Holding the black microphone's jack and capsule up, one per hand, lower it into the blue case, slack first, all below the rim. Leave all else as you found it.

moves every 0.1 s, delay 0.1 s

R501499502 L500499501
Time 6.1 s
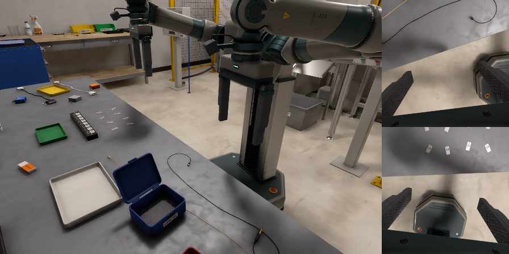C528 R454558479500600500456500590128e447505563 L529570377500600500456500590128e613515387

L497499499500503499500
L492500494500507499500
R500499501 L482502486499514497500
L470505476499522495500
L461507468498530493500
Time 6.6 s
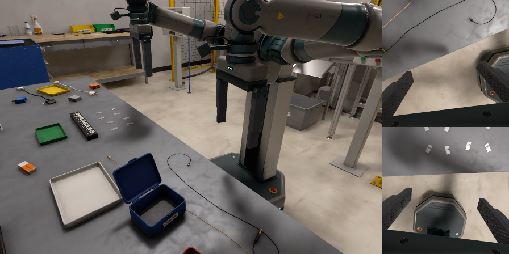C528 R454558479500600500456500590128e447505563 L524570372503600500469501595128e605512386

L455508464498534492500e431485503
L453509462498536492500e426490506
L453508461498537492500e424494510
L453508461498537493500e423501513
L452508460497537493500e422506517
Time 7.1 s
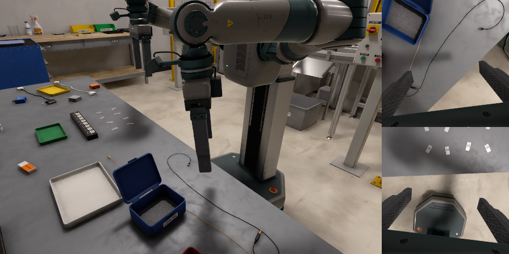C528 R454558479500600500456500590128e447505563 L504575356514599495521502598128e575508389

L453509462497536493500e422512521
L455510465497534493500e422519525
L459513471497530494500e427522528
L464517481497524495500e437525528
L472520491497516497500e452525522
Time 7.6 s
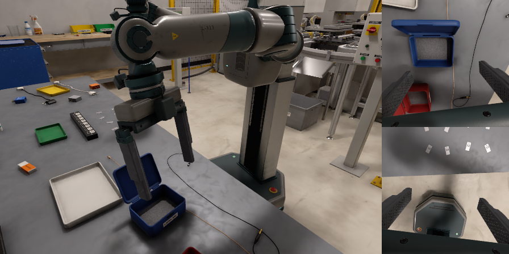C528 R453558479500600500456500590128e447505563 L487580342519597486561500579128e549513397

L480519500498509499500
L489514504
L496507504
hold
L501500502499500500500
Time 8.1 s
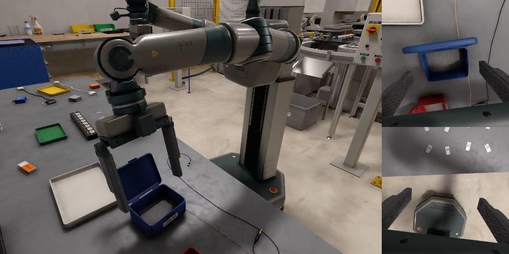C528 R454558479500600500456500590128e447505563 L479586342519597482570500572128e538519402

hold
hold
hold
L502498503
L503497504
L503496504
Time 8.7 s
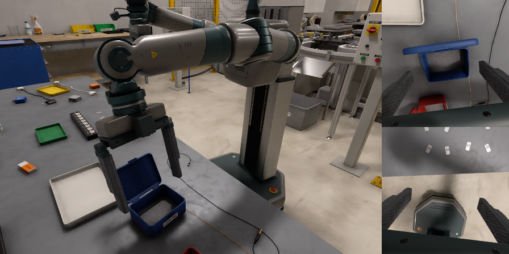C528 R454558479500600500456500590128e447505563 L479587342519597482570500572128e538519402

L503497504
hold
hold
hold
L501505502
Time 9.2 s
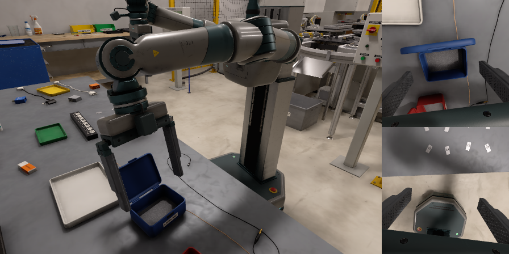C528 R454558479500600500456500590128e447505563 L480586342519597482570500572128e539519401

L501513502
L502523502
L502528502500500500495
L502524501
L501516501500500500495
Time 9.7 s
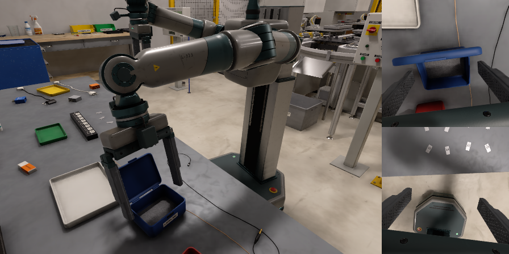C528 R454558479500600500456500590128e447505563 L480594342519597482570500572123e540522400

L501508502
L501502502500500500495
hold
L501498502500500501495
hold
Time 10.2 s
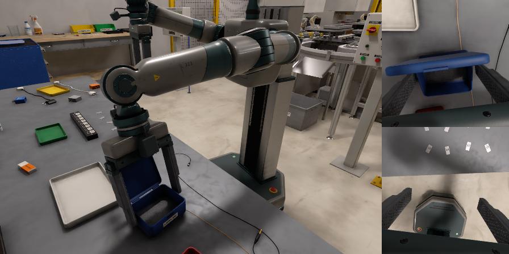C528 R454558479500600500456500590128e447505563 L480598342519597482570499572108e539525400

L501498502499500500495
hold
L501498502500500500495
hold
L502499502500500500495
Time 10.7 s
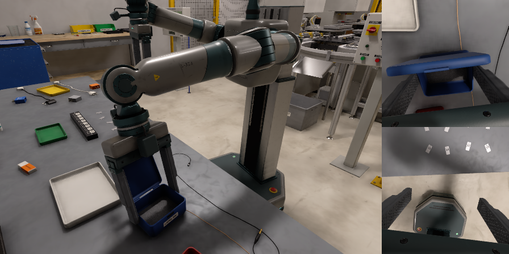C528 R454558479500600500456500590128e447505563 L480597342519597482570500572100e540525400

L502499502
hold
hold
L501495502
L501490504500499500500
L499483511500496500500
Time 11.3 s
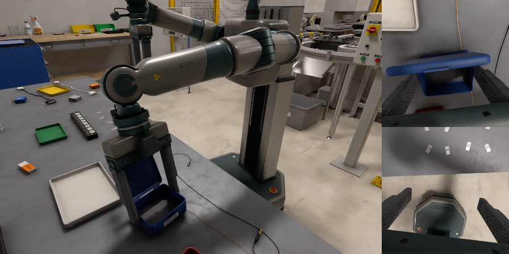C528 R454558479500600500456500590128e447505563 L480597342519597482570500572100e540524400

L497479520500492500500
L495479532500486500500e495487506
L492484542500482500500e494487507
L491489550500478500500e493488507
L490495553500477500500e491493507
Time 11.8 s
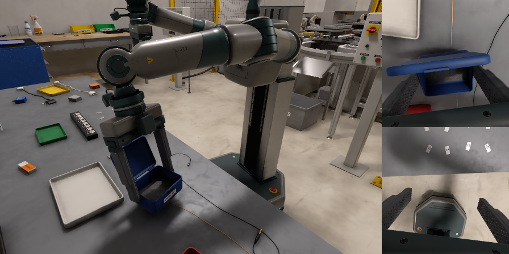C528 R454558479500600500456500590128e447505563 L477590355522597485554501584100e540518401

L490497554501476500500e490496507
L489499554501476500500e488498508
L489498555501476500500e488498508
L489498554500477500500e488499508
L489498554500477500500e488499508
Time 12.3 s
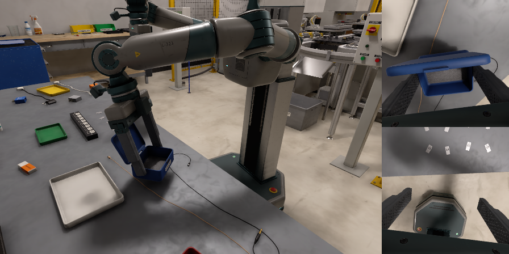C528 R454558479500600500456500590128e447505563 L472590377525597494521501598100e538515403

L489499554501476500500e488499509
L489499554501476500500e488498509
L489499554501476500500e488499509
L489499553500476500500e490500508
L489499553500476500500e488499509
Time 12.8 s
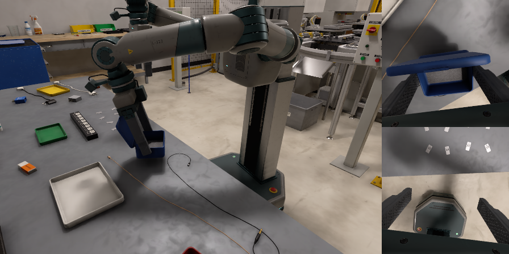C528 R454558479500600500456500590128e447505563 L467590400526597503485501599100e535513406

L489500553501477500500e488499509
L490502551501479500500
L491507545501484500500
L493512537500489500500
L495516527500494500500
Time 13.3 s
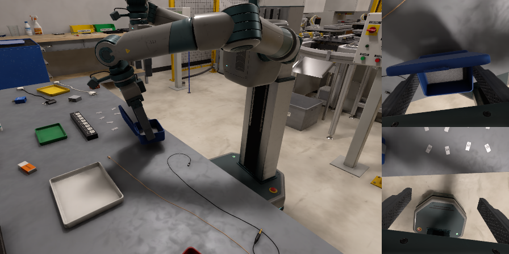C528 R454558479500600500456500590128e447505563 L463592420524597510458501591100e531512409

L497517519
L499513510
L500508505
L501504502
L501501501500500501523
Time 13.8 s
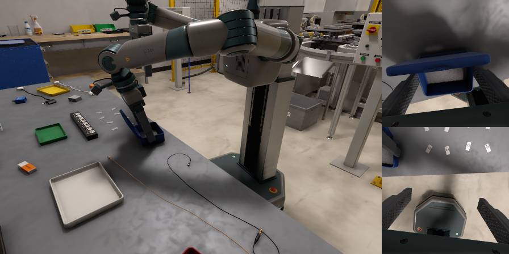C528 R454558479500600500456500590128e447505563 L462598425524597511456501590100e530515409

L501501501
hold
hold
hold
hold
hold
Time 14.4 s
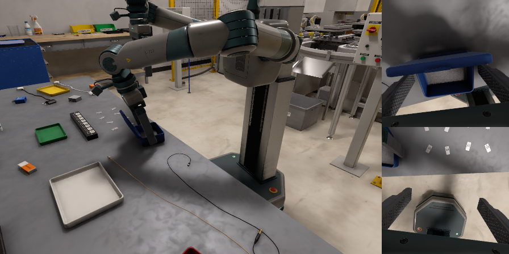C528 R454558479500600500456500590128e447505563 L462598425523597511456500590123e530515409

hold
L499499500
hold
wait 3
R502499500 L502492502e497496503
R503499497 L503484501e498492503
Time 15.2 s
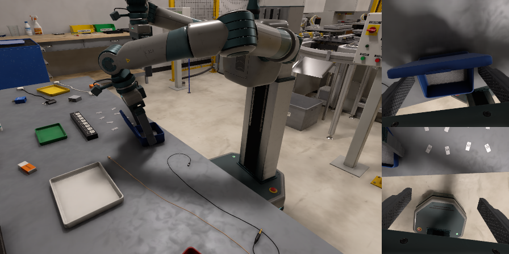C528 R454558479500600500456500590128e447505563 L462598424523597511456500590123e530515409

R505499493 L505473498e502486502
R507500489499499501500 L510467493499499501460
R511502480497497502500 L518469480498497502460
R516505470495495503460 L526477467498496503460
R522509457493491505460 L533486455497495503500e538494477
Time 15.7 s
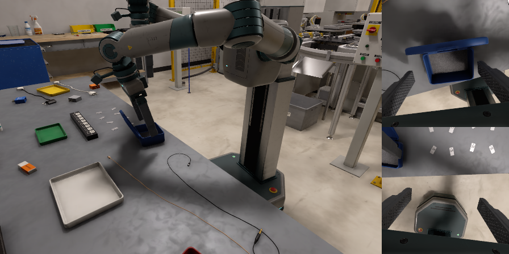C528 R456558475499600499455500589128e449505559 L464588422522597510455500589123e534509407

R526512448490488507460 L537492448497495504500e544497475
R528514442489486509460 L540496444496494504500e546498476
R528515441488486509460 L540497444496494504460e547500478
R529515440487486509465 L540497444495494504460
R529515440487485508500 L540496444495494504460
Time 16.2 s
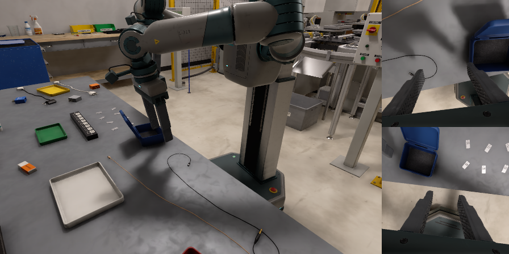C528 R467564451490598484439506579034e456508542 L481585397514599507447501585059e559507395

R529515440487485509500 L540497444495494504476
R529515440487485509500 L540497444496495504500e543506487
R529516439486485509500 L540497444495495504500
R529515439486485509500 L540496444495494505500
R529515440486485509500 L539496444495494505500
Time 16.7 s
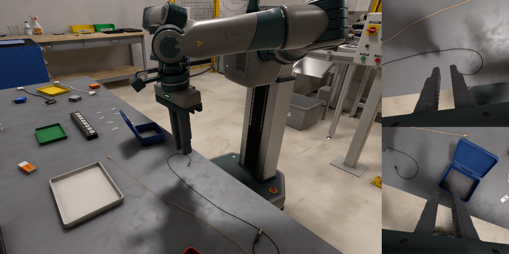C528 R478570427484593466423510564024e463513531 L496584375508600503441503581020e575509389

R529515440487485509500 L540497444496494504500e533511493
R529515440487485509500 L540497443495494504500e530508495
R528515440487485509500 L540496444495494504500e528508496
R526517444486485509500 L540496444495494504500e525509497
R524520449486485509500 L540497445495494505500e522509497
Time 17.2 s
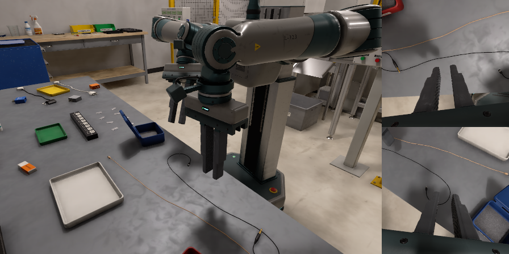C528 R491578397482581445409508541024e477523515 L515583347500600496433503574020e593514386

R518527462485484510500 L538500447495494505500
R512531476485484510500 L534504452494492506500
R505530489488486508500 L526515464492490508500
R502523497491490506500 L517523476490488509500e531527498
R501513501494494503500 L510525488491489509500e529524499
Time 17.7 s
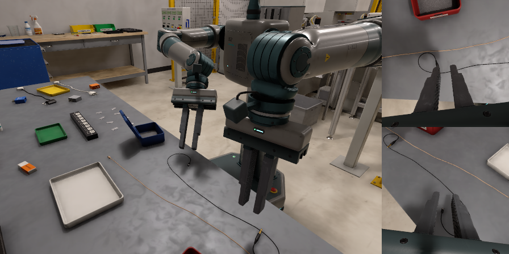C528 R497590384487567427402501519024e477535513 L529586326492599488424502566020e605520385

R502506502 L505521495493491508500
L502513500495494505500
R500500502500500500500
L500500502499499501500
hold
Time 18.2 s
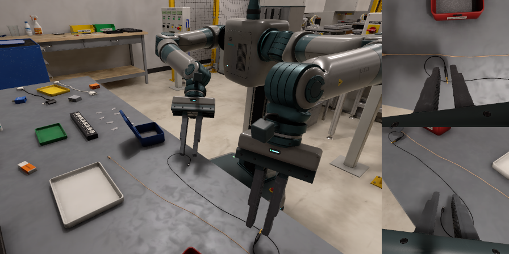C528 R497593384488564424401500515024e476537514 L530594324486597478418500557020e612525385

hold
hold
hold
R500497502
R500497503
hold
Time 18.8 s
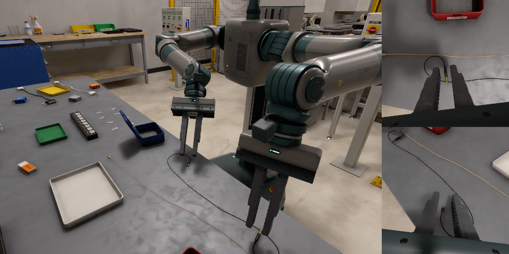C528 R497593384488564424401500515024e476537515 L530594324485597479418500557020e612525385

hold
hold
R501503501 L501503501
R502508501 L501509501
R502515501 L502515501
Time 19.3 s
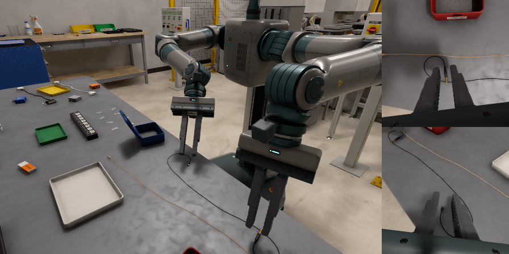C528 R497594384488564424401500515024e476537515 L530595324485597479418500557020e612525385

R502518501 L502518501
R501517501 L502517501
R501512501 L501513501
R500507501 L500507502
L500503502
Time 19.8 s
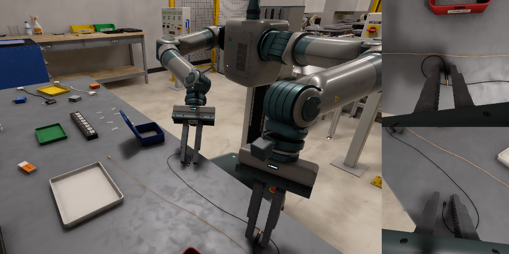C528 R498600384488564424401500515024e477542514 L531602324485597479418500557020e612527385

hold
hold
hold
R500500501500500500476 L500500501500500500480
hold
hold
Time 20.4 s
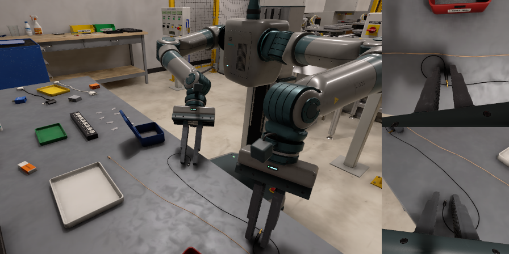C528 R498600384488564424401500516010e477542514 L531602324485597479418500557006e612527385

hold
R501500501
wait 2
R501495501 L500495502
R501488501 L500488503
R502474501500501499500 L499473505500498500500
R502460502500502497500 L497459508501497501500
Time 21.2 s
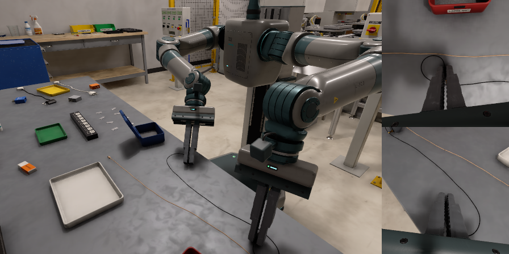C528 R498599384488564424401500515005e476540514 L531600324485597479418500557006e613527385

R502447503499503494500 L495446513502494502500e496484501
R501441503500505492500 L492439516504492503500e494479502
R500437503500505490500 L490436520505490503500
R500436503500506488500 L488435524507489504500
R499437505500505487500 L486437528508489504500
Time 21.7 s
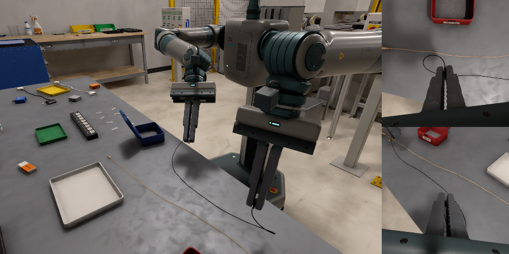C528 R498576384490565425403510521005e475526516 L527577329484597481412494548006e612519386

R498439507500505487500 L483437531509489505500
R495441509501505486500 L481440534509489504500
R493443511501505486500 L478442536510489505500e481474504
R491447514501505485500 L476446540511489505500
R489449516502505485500 L475448542511489505500
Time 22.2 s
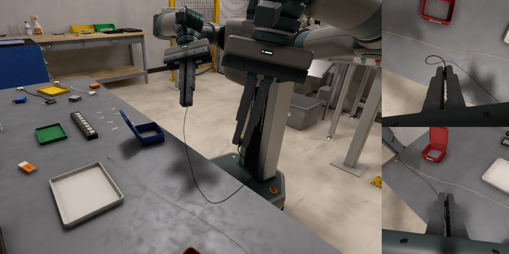C528 R496551387498567426409529529005e474515519 L519552343479597491407483531006e605509387

R487453519502505485500 L473452545512489504500
R485456521502505485500 L471455547512490504500
R483461524502505485500 L469460550512490504500e478478507
R480464526503505485500 L467463552512490504500
R479468528503505486500 L466468554512489504500
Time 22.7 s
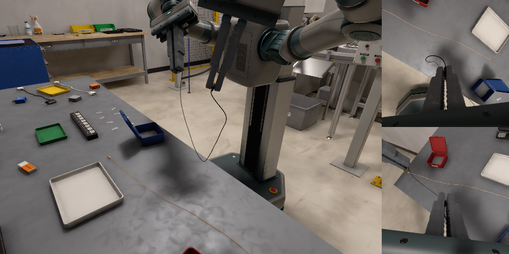C528 R489532395508569428420548537005e469509525 L507532362473596504404473512006e597500390

R478472529503505486500 L466471555511489503500
R476477528503505487500 L466477557511490502500e480485507
R474482527503505487500 L466481559510490502500
R474487526503506488500 L466486561509490502500
R474491525503506489500 L467490563508490501500
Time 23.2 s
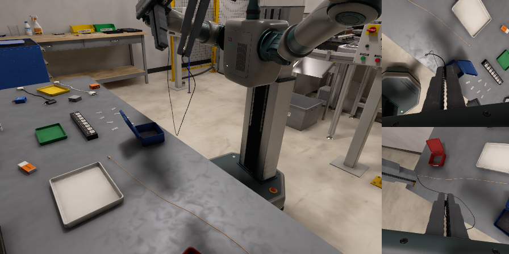C528 R479522407516570430435561545005e463507533 L492522386469594514405470492006e589493393

R474494523502507490500 L468494564507490500500e479488508
R473497522502507491500 L469497564507489500500e478486509
R472499522503508491500 L470499564506489499500e477484511
R472499521503508491500 L471500563506488498500e474485512
R474500520503510490500 L473501559506486498500e474485513
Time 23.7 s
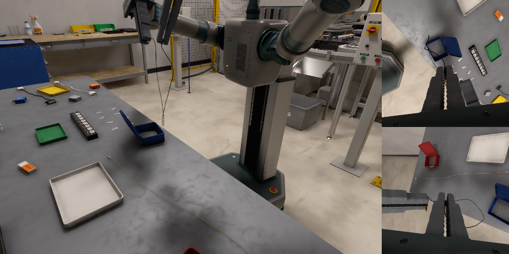C528 R467520416519570431449567554005e457509541 L479520413467593518408472474006e580486397

R476501518503510490500 L476501552506485498500e476486513
R482501514503509491500 L483501539505487498500
R489501509502507493500 L490500525504490498500
L496500512
hold
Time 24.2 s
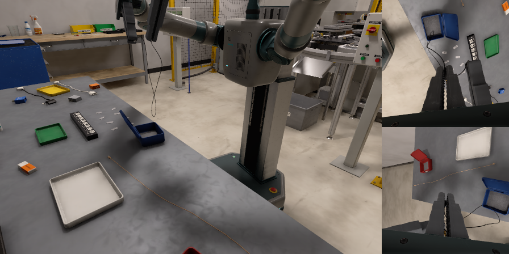C528 R459521422520570431466571562005e454510545 L470521430467593518413478455006e573482401

R501499502
hold
hold
hold
hold
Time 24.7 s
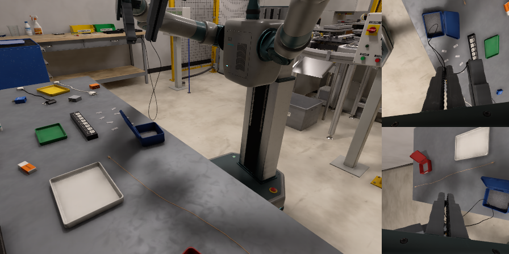C528 R458521422519570431467571562005e454510545 L470521431467592519414478454006e573482401

L501498502
hold
R501499502
hold
hold
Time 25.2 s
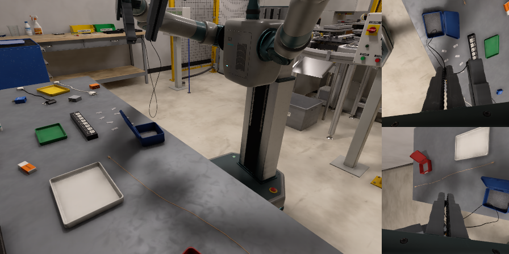C528 R459521422520570431467571562005e454510545 L470521431467592519414478454006e573481401

R501499502
hold
hold
hold
hold
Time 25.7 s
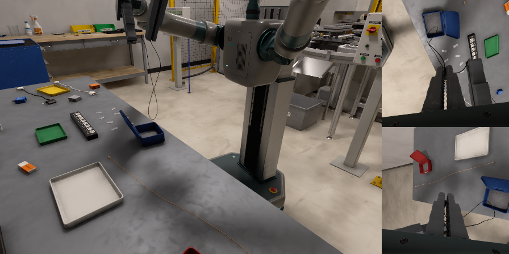C528 R459521422520570431467571562005e454510545 L470521431467592519414478454006e573481401

hold
hold
R500501501500503498500 L500501502500502501500
R498504501501505497500 L499503503499506502500
R496508500502508494500 L497507504498510504500
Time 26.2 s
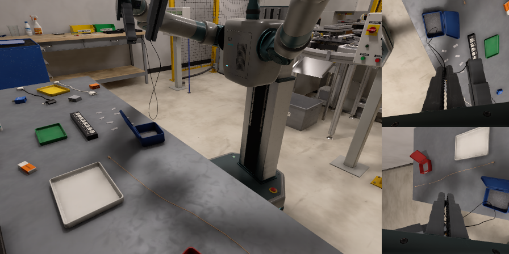C528 R459521422519570431469571563005e454510546 L470522431467592519413478455006e573482401

R494511499503510493500 L495510505498514505500
R493514498503512492500 L495512506498516505500
R493515497504513491500 L495512506497518506500
R493514498504514491500 L495512507497518506500
R494513498503513491500 L495511506497517506500
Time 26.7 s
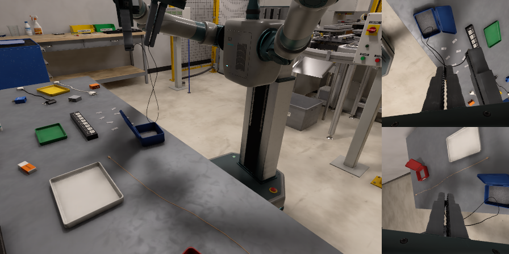C528 R456527420516571431488571570005e453512545 L468526432464590523408470476006e572488398

R495510499502511493500 L496509506498514505500e496510496
R496508500502508495500 L497507504498511504500
R498504501501505497500
R500501501
L501499502
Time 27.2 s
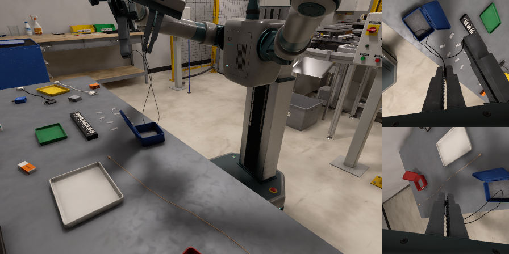C528 R454531419513572432503569573005e453513545 L466530434463589527407464493006e572490397

hold
hold
hold
hold
hold
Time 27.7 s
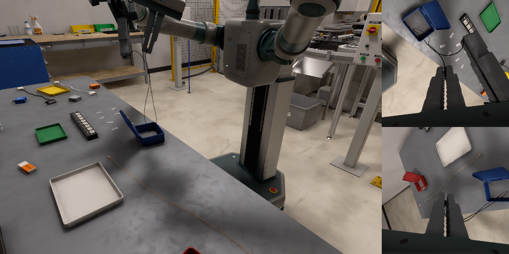C528 R454531419513572432504569573005e453513545 L466530434463589527407464493006e572490397

hold
hold
hold
hold
hold
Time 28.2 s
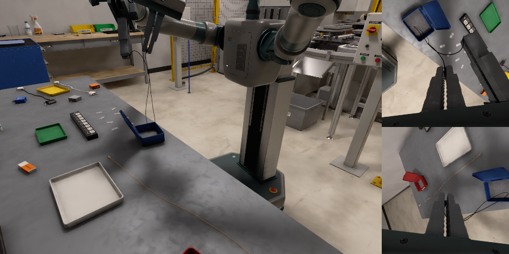C528 R454531419513572432504569573005e453513545 L466530434463589527407464493006e572490397

hold
hold
R500503502500502499500 L500503500
R500508501500504497500 L500508498
R500516501500507494500 L499516495
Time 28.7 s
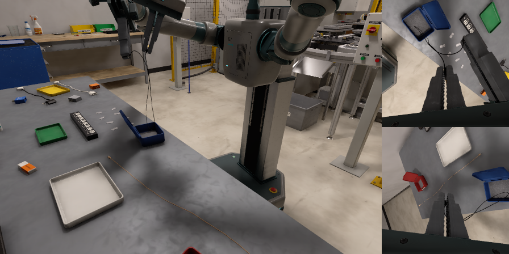C528 R454532419513572431505569573005e453513545 L466531434463589527407464493006e572491396

R500522500500509493500 L499522492500501501500
R497525499500507495500 L497525489
R492523497 L494523485499502501500
R486520495499496505500 L490519482499502501500
R480517492498490511500 L487515479498502502500
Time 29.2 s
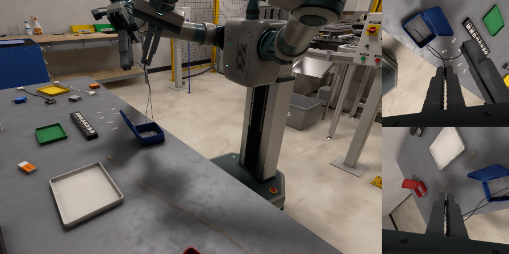C528 R452541418511571430516568572005e451520546 L465540429463589528407463495006e571497394

R476514490497486515500 L485512477498502502500e488508500
R474513490497485517500 L485510476498503502500e488507501
R476512492496485517500 L485510478
R478512496497485517500 L486510482
R483512504497485515500 L489510491500499501500
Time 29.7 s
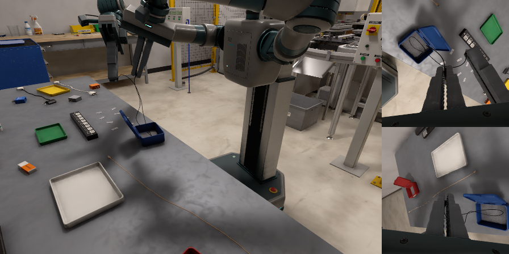C528 R441548414510571430485571569005e453524541 L458546418462588528408461499006e567500394

R489513511498486514500 L492509499501497500500
R493513517498487512500 L495508505501496500500
R496513520499488511500 L496507508501496499500
R497511518499490509500 L497506507501496499500
R499508513500493507500 L498504506502497499500
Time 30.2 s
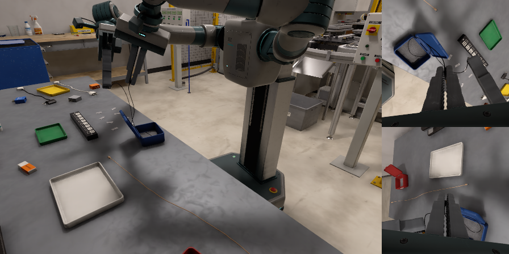C528 R437553418511571430461568562005e451528545 L455550418462588527408461495006e565502394

R500504508500496504500 L499502504
hold
hold
hold
hold
hold
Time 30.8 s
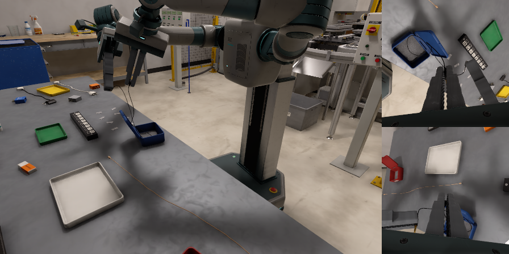C528 R437556421511571431453565559005e449529548 L454551419462588528408462492006e565502394

hold
hold
L501499502
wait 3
R505503503500499500500 L503502504
R510507505 L507505507500499499500
R517515508501498500500 L513510511
R523520510501498500500 L518514515501499499500
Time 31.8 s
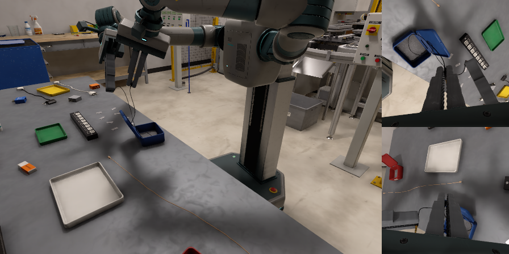C528 R439558422511571431452565559005e448531550 L456553420462588528408463491006e566503393

R529525511501497499500 L521518517e514506494
R531527511502498498500 L523520517502500499500
R531529507503500495500 L521519514
R530532503504504492500 L520519511501501498500
R529534497504508488500 L519519507501503498500
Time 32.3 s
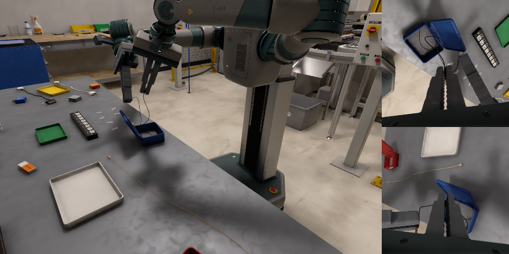C528 R450569425515573433453565560005e446536553 L464561426463588529407464490006e572505391

R528535493505512485500 L517519505500504499500
R526535491505513484500 L516517503500504499500
R523533492506514484500 L514515502500504499500
R516529495506515484500 L512512500
R511524498506515484500 L509510500
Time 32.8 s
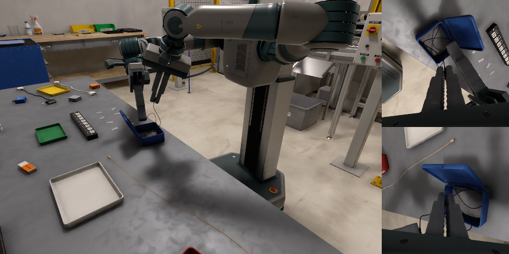C528 R462585421519574436483567572005e448546549 L471569427466589531406466495006e578510388

R505521500506515484500 L507508499500501499500
R502519502505515485500 L506506498
R501518502505516485500 L506505498
R501517503505515486500 L506504498500500499500
R501513502505512488500 L505503499
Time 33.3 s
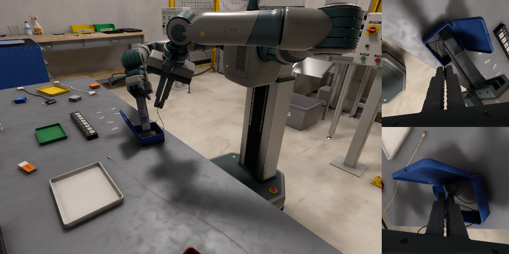C528 R463594421522575437515561578005e450551548 L474572426467589532406467496006e580512387

R500509502504509492500 L503502500
R500504502502505495500
L501500501
hold
R501499501
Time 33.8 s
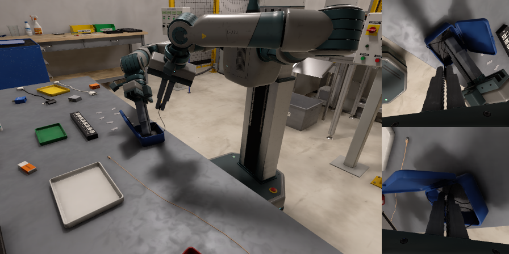C528 R463597421523575438526556578005e450553548 L474573425468589532406467496006e580513387

R501499501
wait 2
R500499501500500500510
R500499501500500500508
hold
R501498502
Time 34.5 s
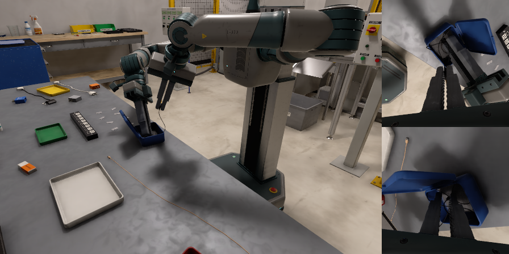C528 R463597421523575438526556578013e450553548 L475573425468589532406467496006e580513387

R501497502
R499492505 L500499503
R498486509 L498499506500501500500e493496502
R495475517 L496500510500502500500
R492466524 L493501513500504500500
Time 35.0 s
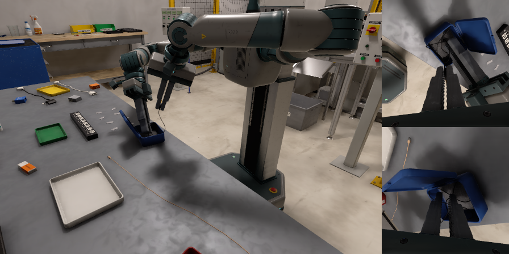C528 R462593423523575438526556578013e448551550 L474573426468589532406467497006e579512388

R488460531 L490502516500504500500
R485457536 L487504517500505500500
R483457541 L484504517499505500500
R482457543500500500527 L483505517499505501500
R482460543 L484506515498505501500
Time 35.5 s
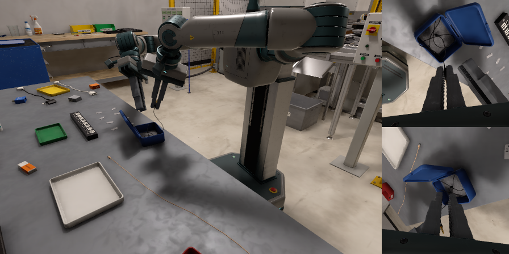C528 R456576438523575438526557578033e442542564 L468576433471589534405468504006e571511389

R483463539 L486508511498506502500
R485470533 L489512504497507502500
R486475527 L493516498497508502500
R488480522 L496518493496509503500
R488482520 L497520491496510503500
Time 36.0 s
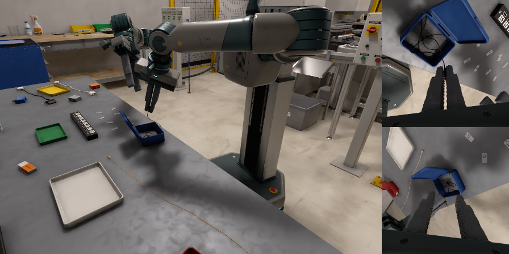C528 R449563452523575438526557578040e439536575 L463581434472590534407465515006e565514390

R490484517 L497522492495511503500e490509501
R491487515 L497526493495511503500
R493490513 L497530494494511503500
R494493510 L497531495495510503500
R496494507 L497527496495508502500
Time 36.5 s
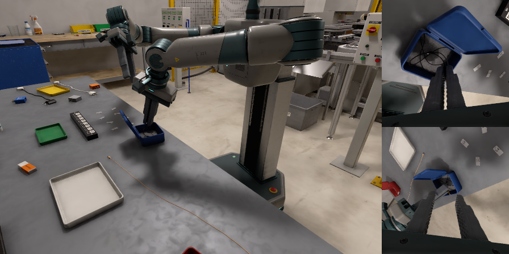C528 R445558457523575438526557578040e438534580 L462593431473591532413463532006e562519390

R498496505 L498520497496506502500
L499511499
R500498503
hold
hold
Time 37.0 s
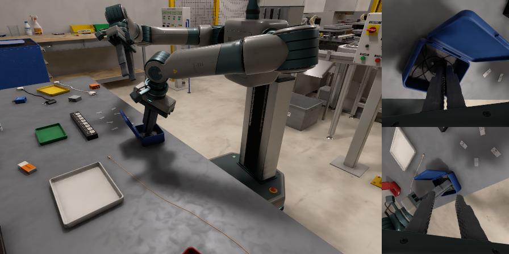C528 R444558458523575438526557578040e438533581 L461599430473592530415463538006e561522390

hold
R501499501
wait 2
R501499500
hold
R501499501
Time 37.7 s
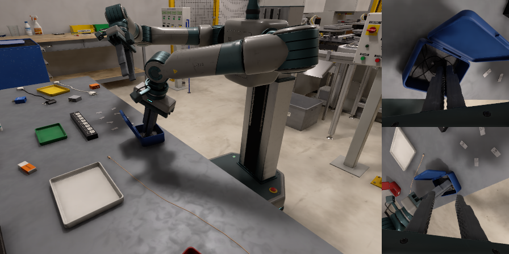C528 R444558458523575438526556578040e438533580 L461599430473592530415463538006e561522390

hold
hold
L501498501500500500510
L501499500500500500508
hold
hold
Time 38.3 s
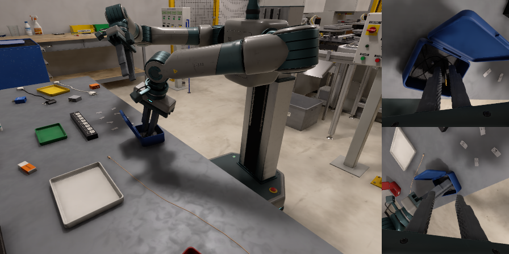C528 R444558458523575438526556578040e438533581 L461599429473592530415463538014e561522390

L501495501
L502490500
L504480497
L507471494
L510461491e509484500
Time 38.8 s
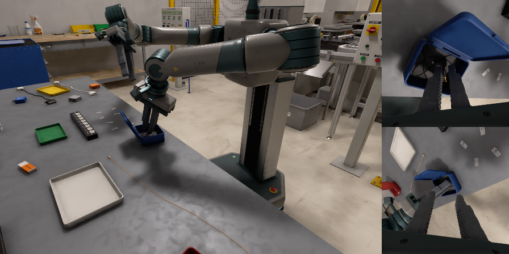C528 R444558458523575438526556578040e438533581 L462595428473591530415463538014e563520390

L512454489e511481500
L513454488500501499527e512483500
L511460490e510487500
L508472493e505491501
L504484497500500500500
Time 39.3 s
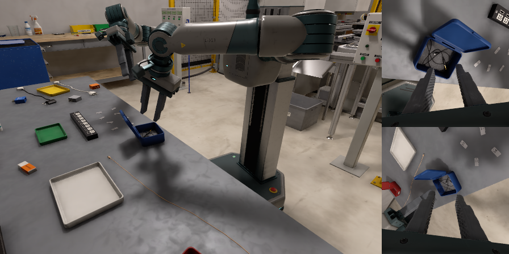C528 R444557458523575438526556578040e438533581 L467578423474592530415463539041e569513389

hold
hold
hold
hold
hold
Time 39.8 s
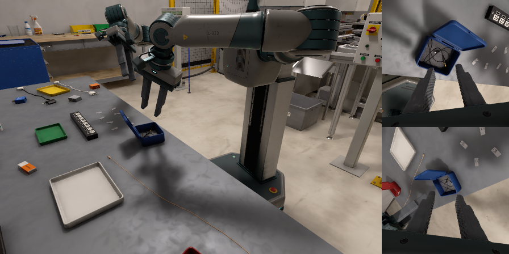C528 R444558458523575438526556578040e438533580 L467575423474592530415463538041e569513389

hold
L500502500498505498460
L499505498496511495500
L497510496494519491500
L496513494492525488500
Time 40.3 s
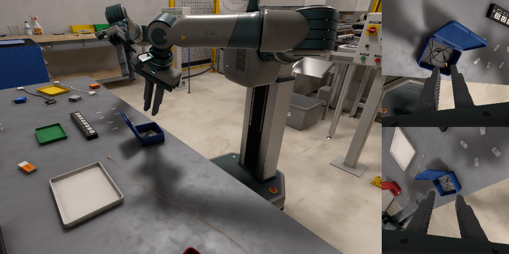C528 R444557458523575438526556578040e438533580 L467576422479593530418467546000e564513391

L496515493490528486500
L496515493490530486500e443498526
L496515493489530486500
L496516493490529487500
L497520495491523489500
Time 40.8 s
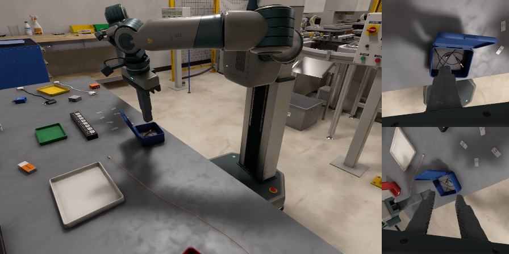C528 R444558458523575438526556578040e438533580 L465583418509598519440490579000e542512401

L498523496494516492500
L499525498496509496500
L501525499
L501523500
L502520501
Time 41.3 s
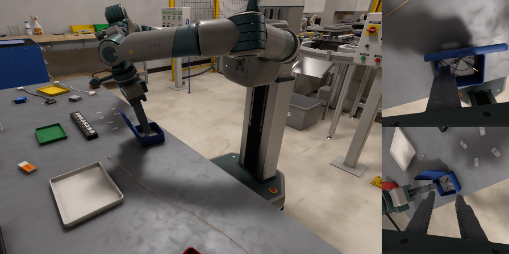C528 R444558458523575438526556578040e438533581 L464594417520597510456500590000e535518405

L503515502
L505512503e498504500
L506506504e502501499
L507500504
L505491504
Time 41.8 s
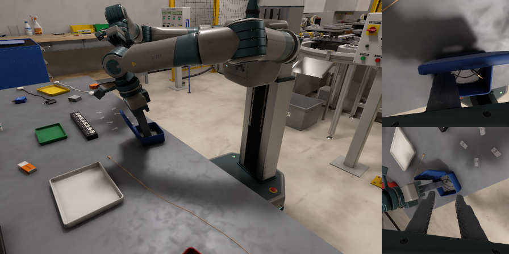C528 R444558458523575438526556578040e438533581 L465600418520597510456500590000e536519403

L502481503
L499473504
L497469506501500499540
L495470512501500498540
L493474517501500498540
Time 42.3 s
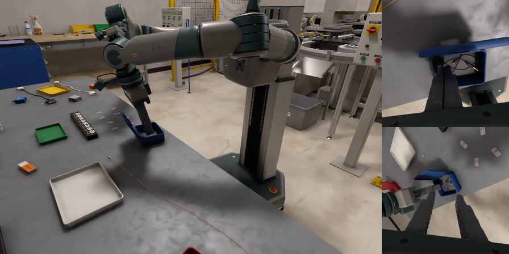C528 R444558458523575438526556578040e438533581 L465591419520597510456500590031e536515405

L493480518501500498540
L494485515501500498540e485493513
L496490510500500499540e489495510
L499495505500500499533
L501498502
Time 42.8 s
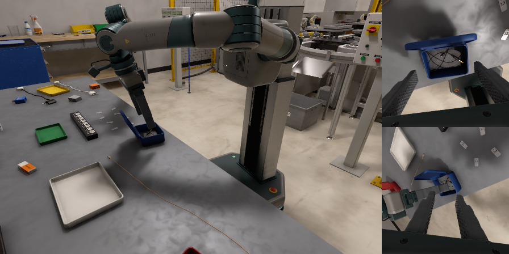C528 R444558458523575438526556578040e438533581 L462584425523597511456500590128e532512408

hold
hold
hold
hold
hold
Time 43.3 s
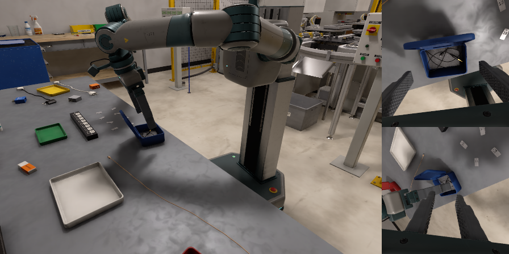C528 R444558458523575438526556578040e438533581 L463584425523597511456500590128e532512409

hold
hold
hold
hold
hold
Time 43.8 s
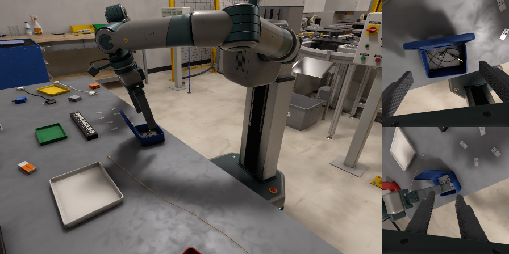C528 R444558458523575438526556578040e438533581 L463584425523597511456500590128e532512409

hold
hold
L501504501
L500510501
L500520501
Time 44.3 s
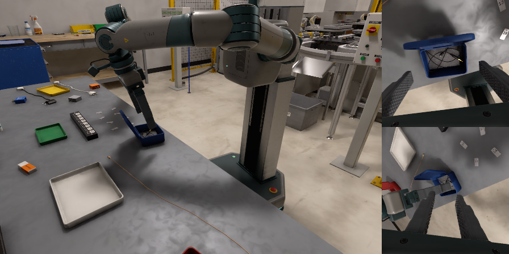C528 R444558458523575438526556578040e438533581 L463584425523597511456500590128e532512408

L500527501
L500529501
L501526501500500500495
L501519501
L501513501500500501495
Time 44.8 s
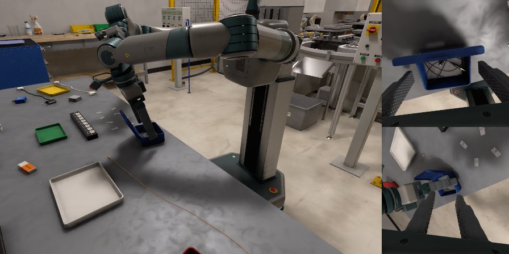C528 R444558458523575438526556578040e438533581 L462596425524596511456500590123e531519408

hold
L501501501500500500495
hold
L501499501500500500495
hold
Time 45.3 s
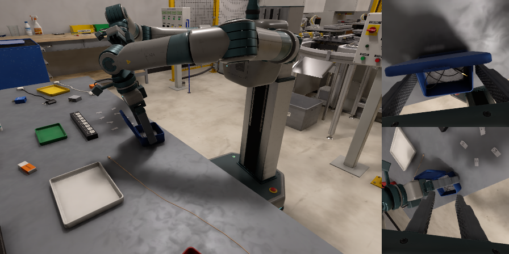C528 R444558458523575438526556578040e438533581 L462598425524597511456500590108e531520407

L501499501500500500495
hold
L500499501500500500495
Le496497504
L501499501500500500495
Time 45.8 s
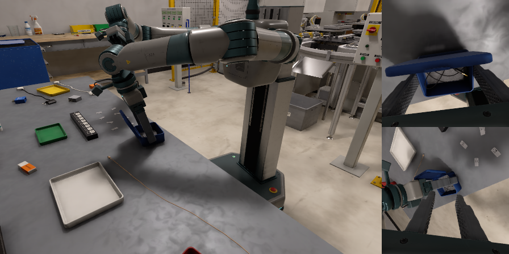C528 R444558458523575438526556578040e438533581 L462598425524596512456500590100e531520407

L501499501
hold
hold
hold
hold
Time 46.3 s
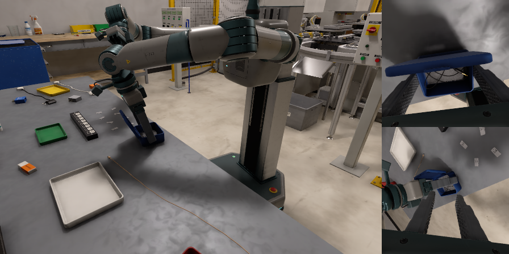C528 R444558458523575438526556578040e438533581 L462598425524596512456500590100e530519408

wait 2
L502495500
L502491498500501500500
L503484490500504501500
L505480480500509501500
L508481465500515500500
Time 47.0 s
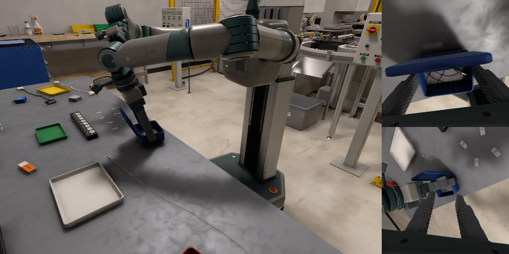C528 R444558458523575438526556578040e438533581 L463594422523597511460500592100e532517407

L510485453499519500500
L511491446499522500500
L512496443499524500500e503503497
L513498442499524500500
L513498442499524500500
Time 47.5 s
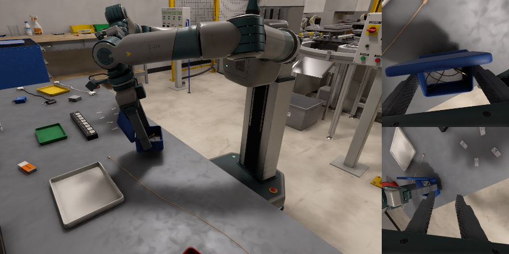C528 R444558458523575438526556578040e438533581 L467591399526597503491499600100e535517405

L513498442499524500500
L512499442499524500500
L512499442499524500500e498505500
L512499442499525500500
L512498442499525500500
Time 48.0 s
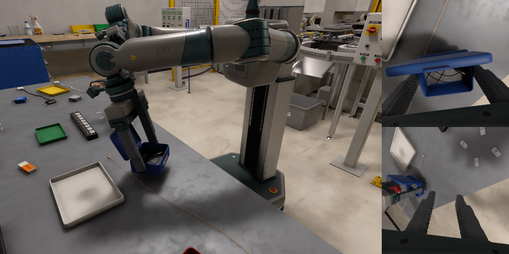C528 R444558458523575438526556578040e438533581 L471591376525597495523499597100e537519403

L512498443499524500500
L512499443499524500500
L512500445499523500500
L511505450498519500500
L509510458498514500500
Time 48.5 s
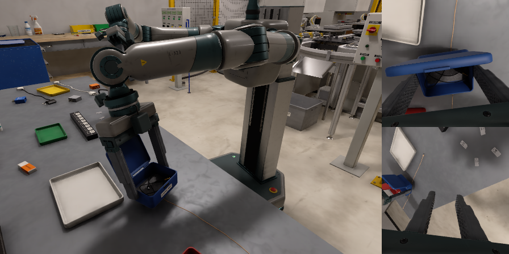C528 R444558458523575438526556578040e438533581 L477592349522597486557499582100e536524403

L506514469498508501500
L504516480499504500500
L503513490
L502509498
L502504502
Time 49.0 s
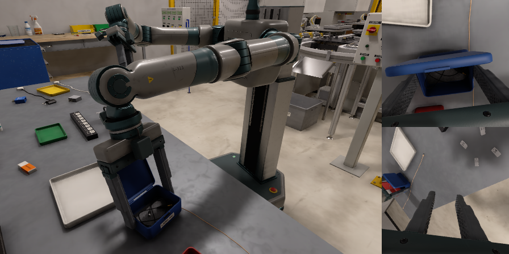C528 R444558458523575438526556578040e438533581 L478598339521597484563499577100e526532409

L502501504499500501523e502501498
L503500504e504499496
hold
hold
hold
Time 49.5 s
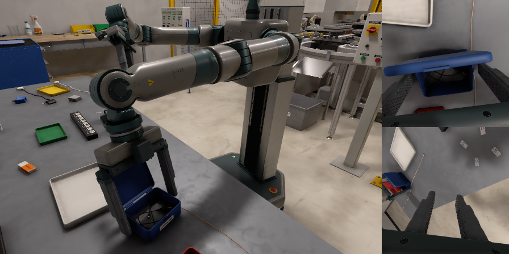C528 R444558458523575438526556578040e438533581 L478599339520597484563500577123e528532408

hold
hold
L503498504
hold
hold
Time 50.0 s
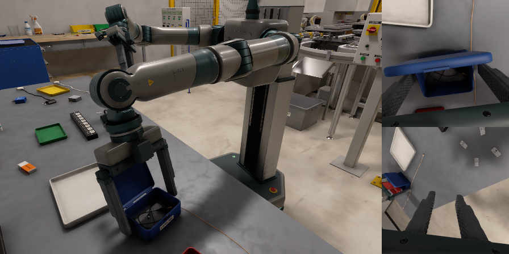C528 R444558458523575438526556578040e438533581 L478599339520597483563500577123e529531407

hold
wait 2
L503493504
L504486503
L506473504
L510464505
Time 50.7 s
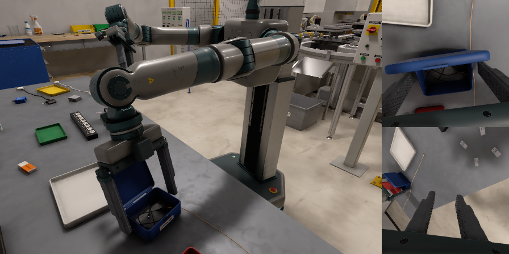C528 R444558458523575438526556578040e438533581 L478596339520597483563500577123e530529406

L517459508500500500500
L524458510
L530459513e544468479
L535458516e547468481
L534462516
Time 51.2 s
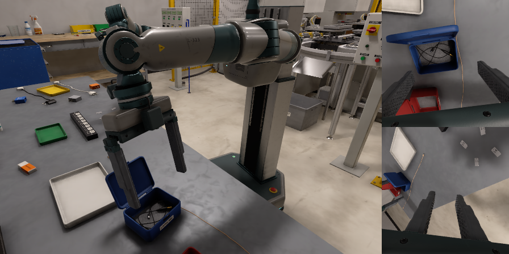C528 R444558458523575438526556578040e438533581 L486579342520597483564501577123e549514397

L528470513
L518481509
L509490505
hold
hold
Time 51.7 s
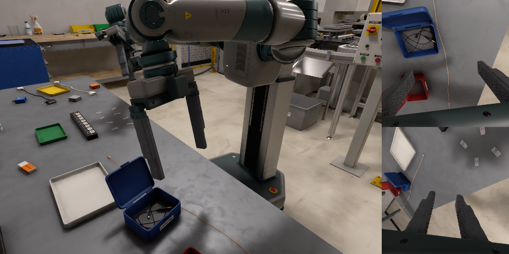C528 R444557458523575438526556578040e438533581 L495570346520597483563501577123e559509394

hold
hold
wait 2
L500498503
hold
hold
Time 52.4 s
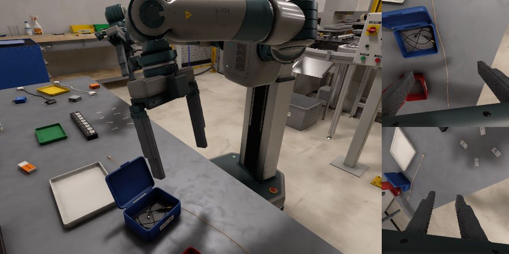C528 R444558458523575438526556578040e438533581 L495570346520597484563500577123e559509394

hold
hold
hold
hold
hold
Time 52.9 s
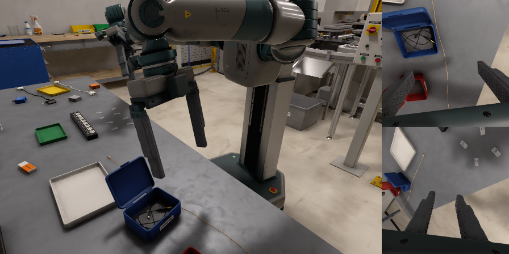C528 R444558458523575438526556578040e438533581 L495570346520597484563500577123e559509394

hold
hold
hold
hold
hold
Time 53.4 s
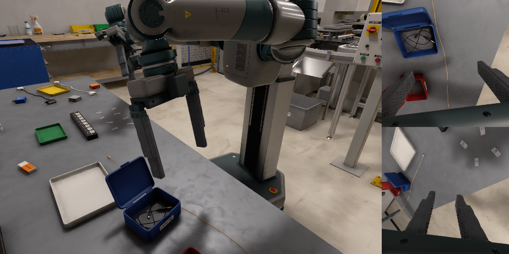C528 R444558458523575438526556578040e438533581 L495570346520597484563500577123e559509394

done
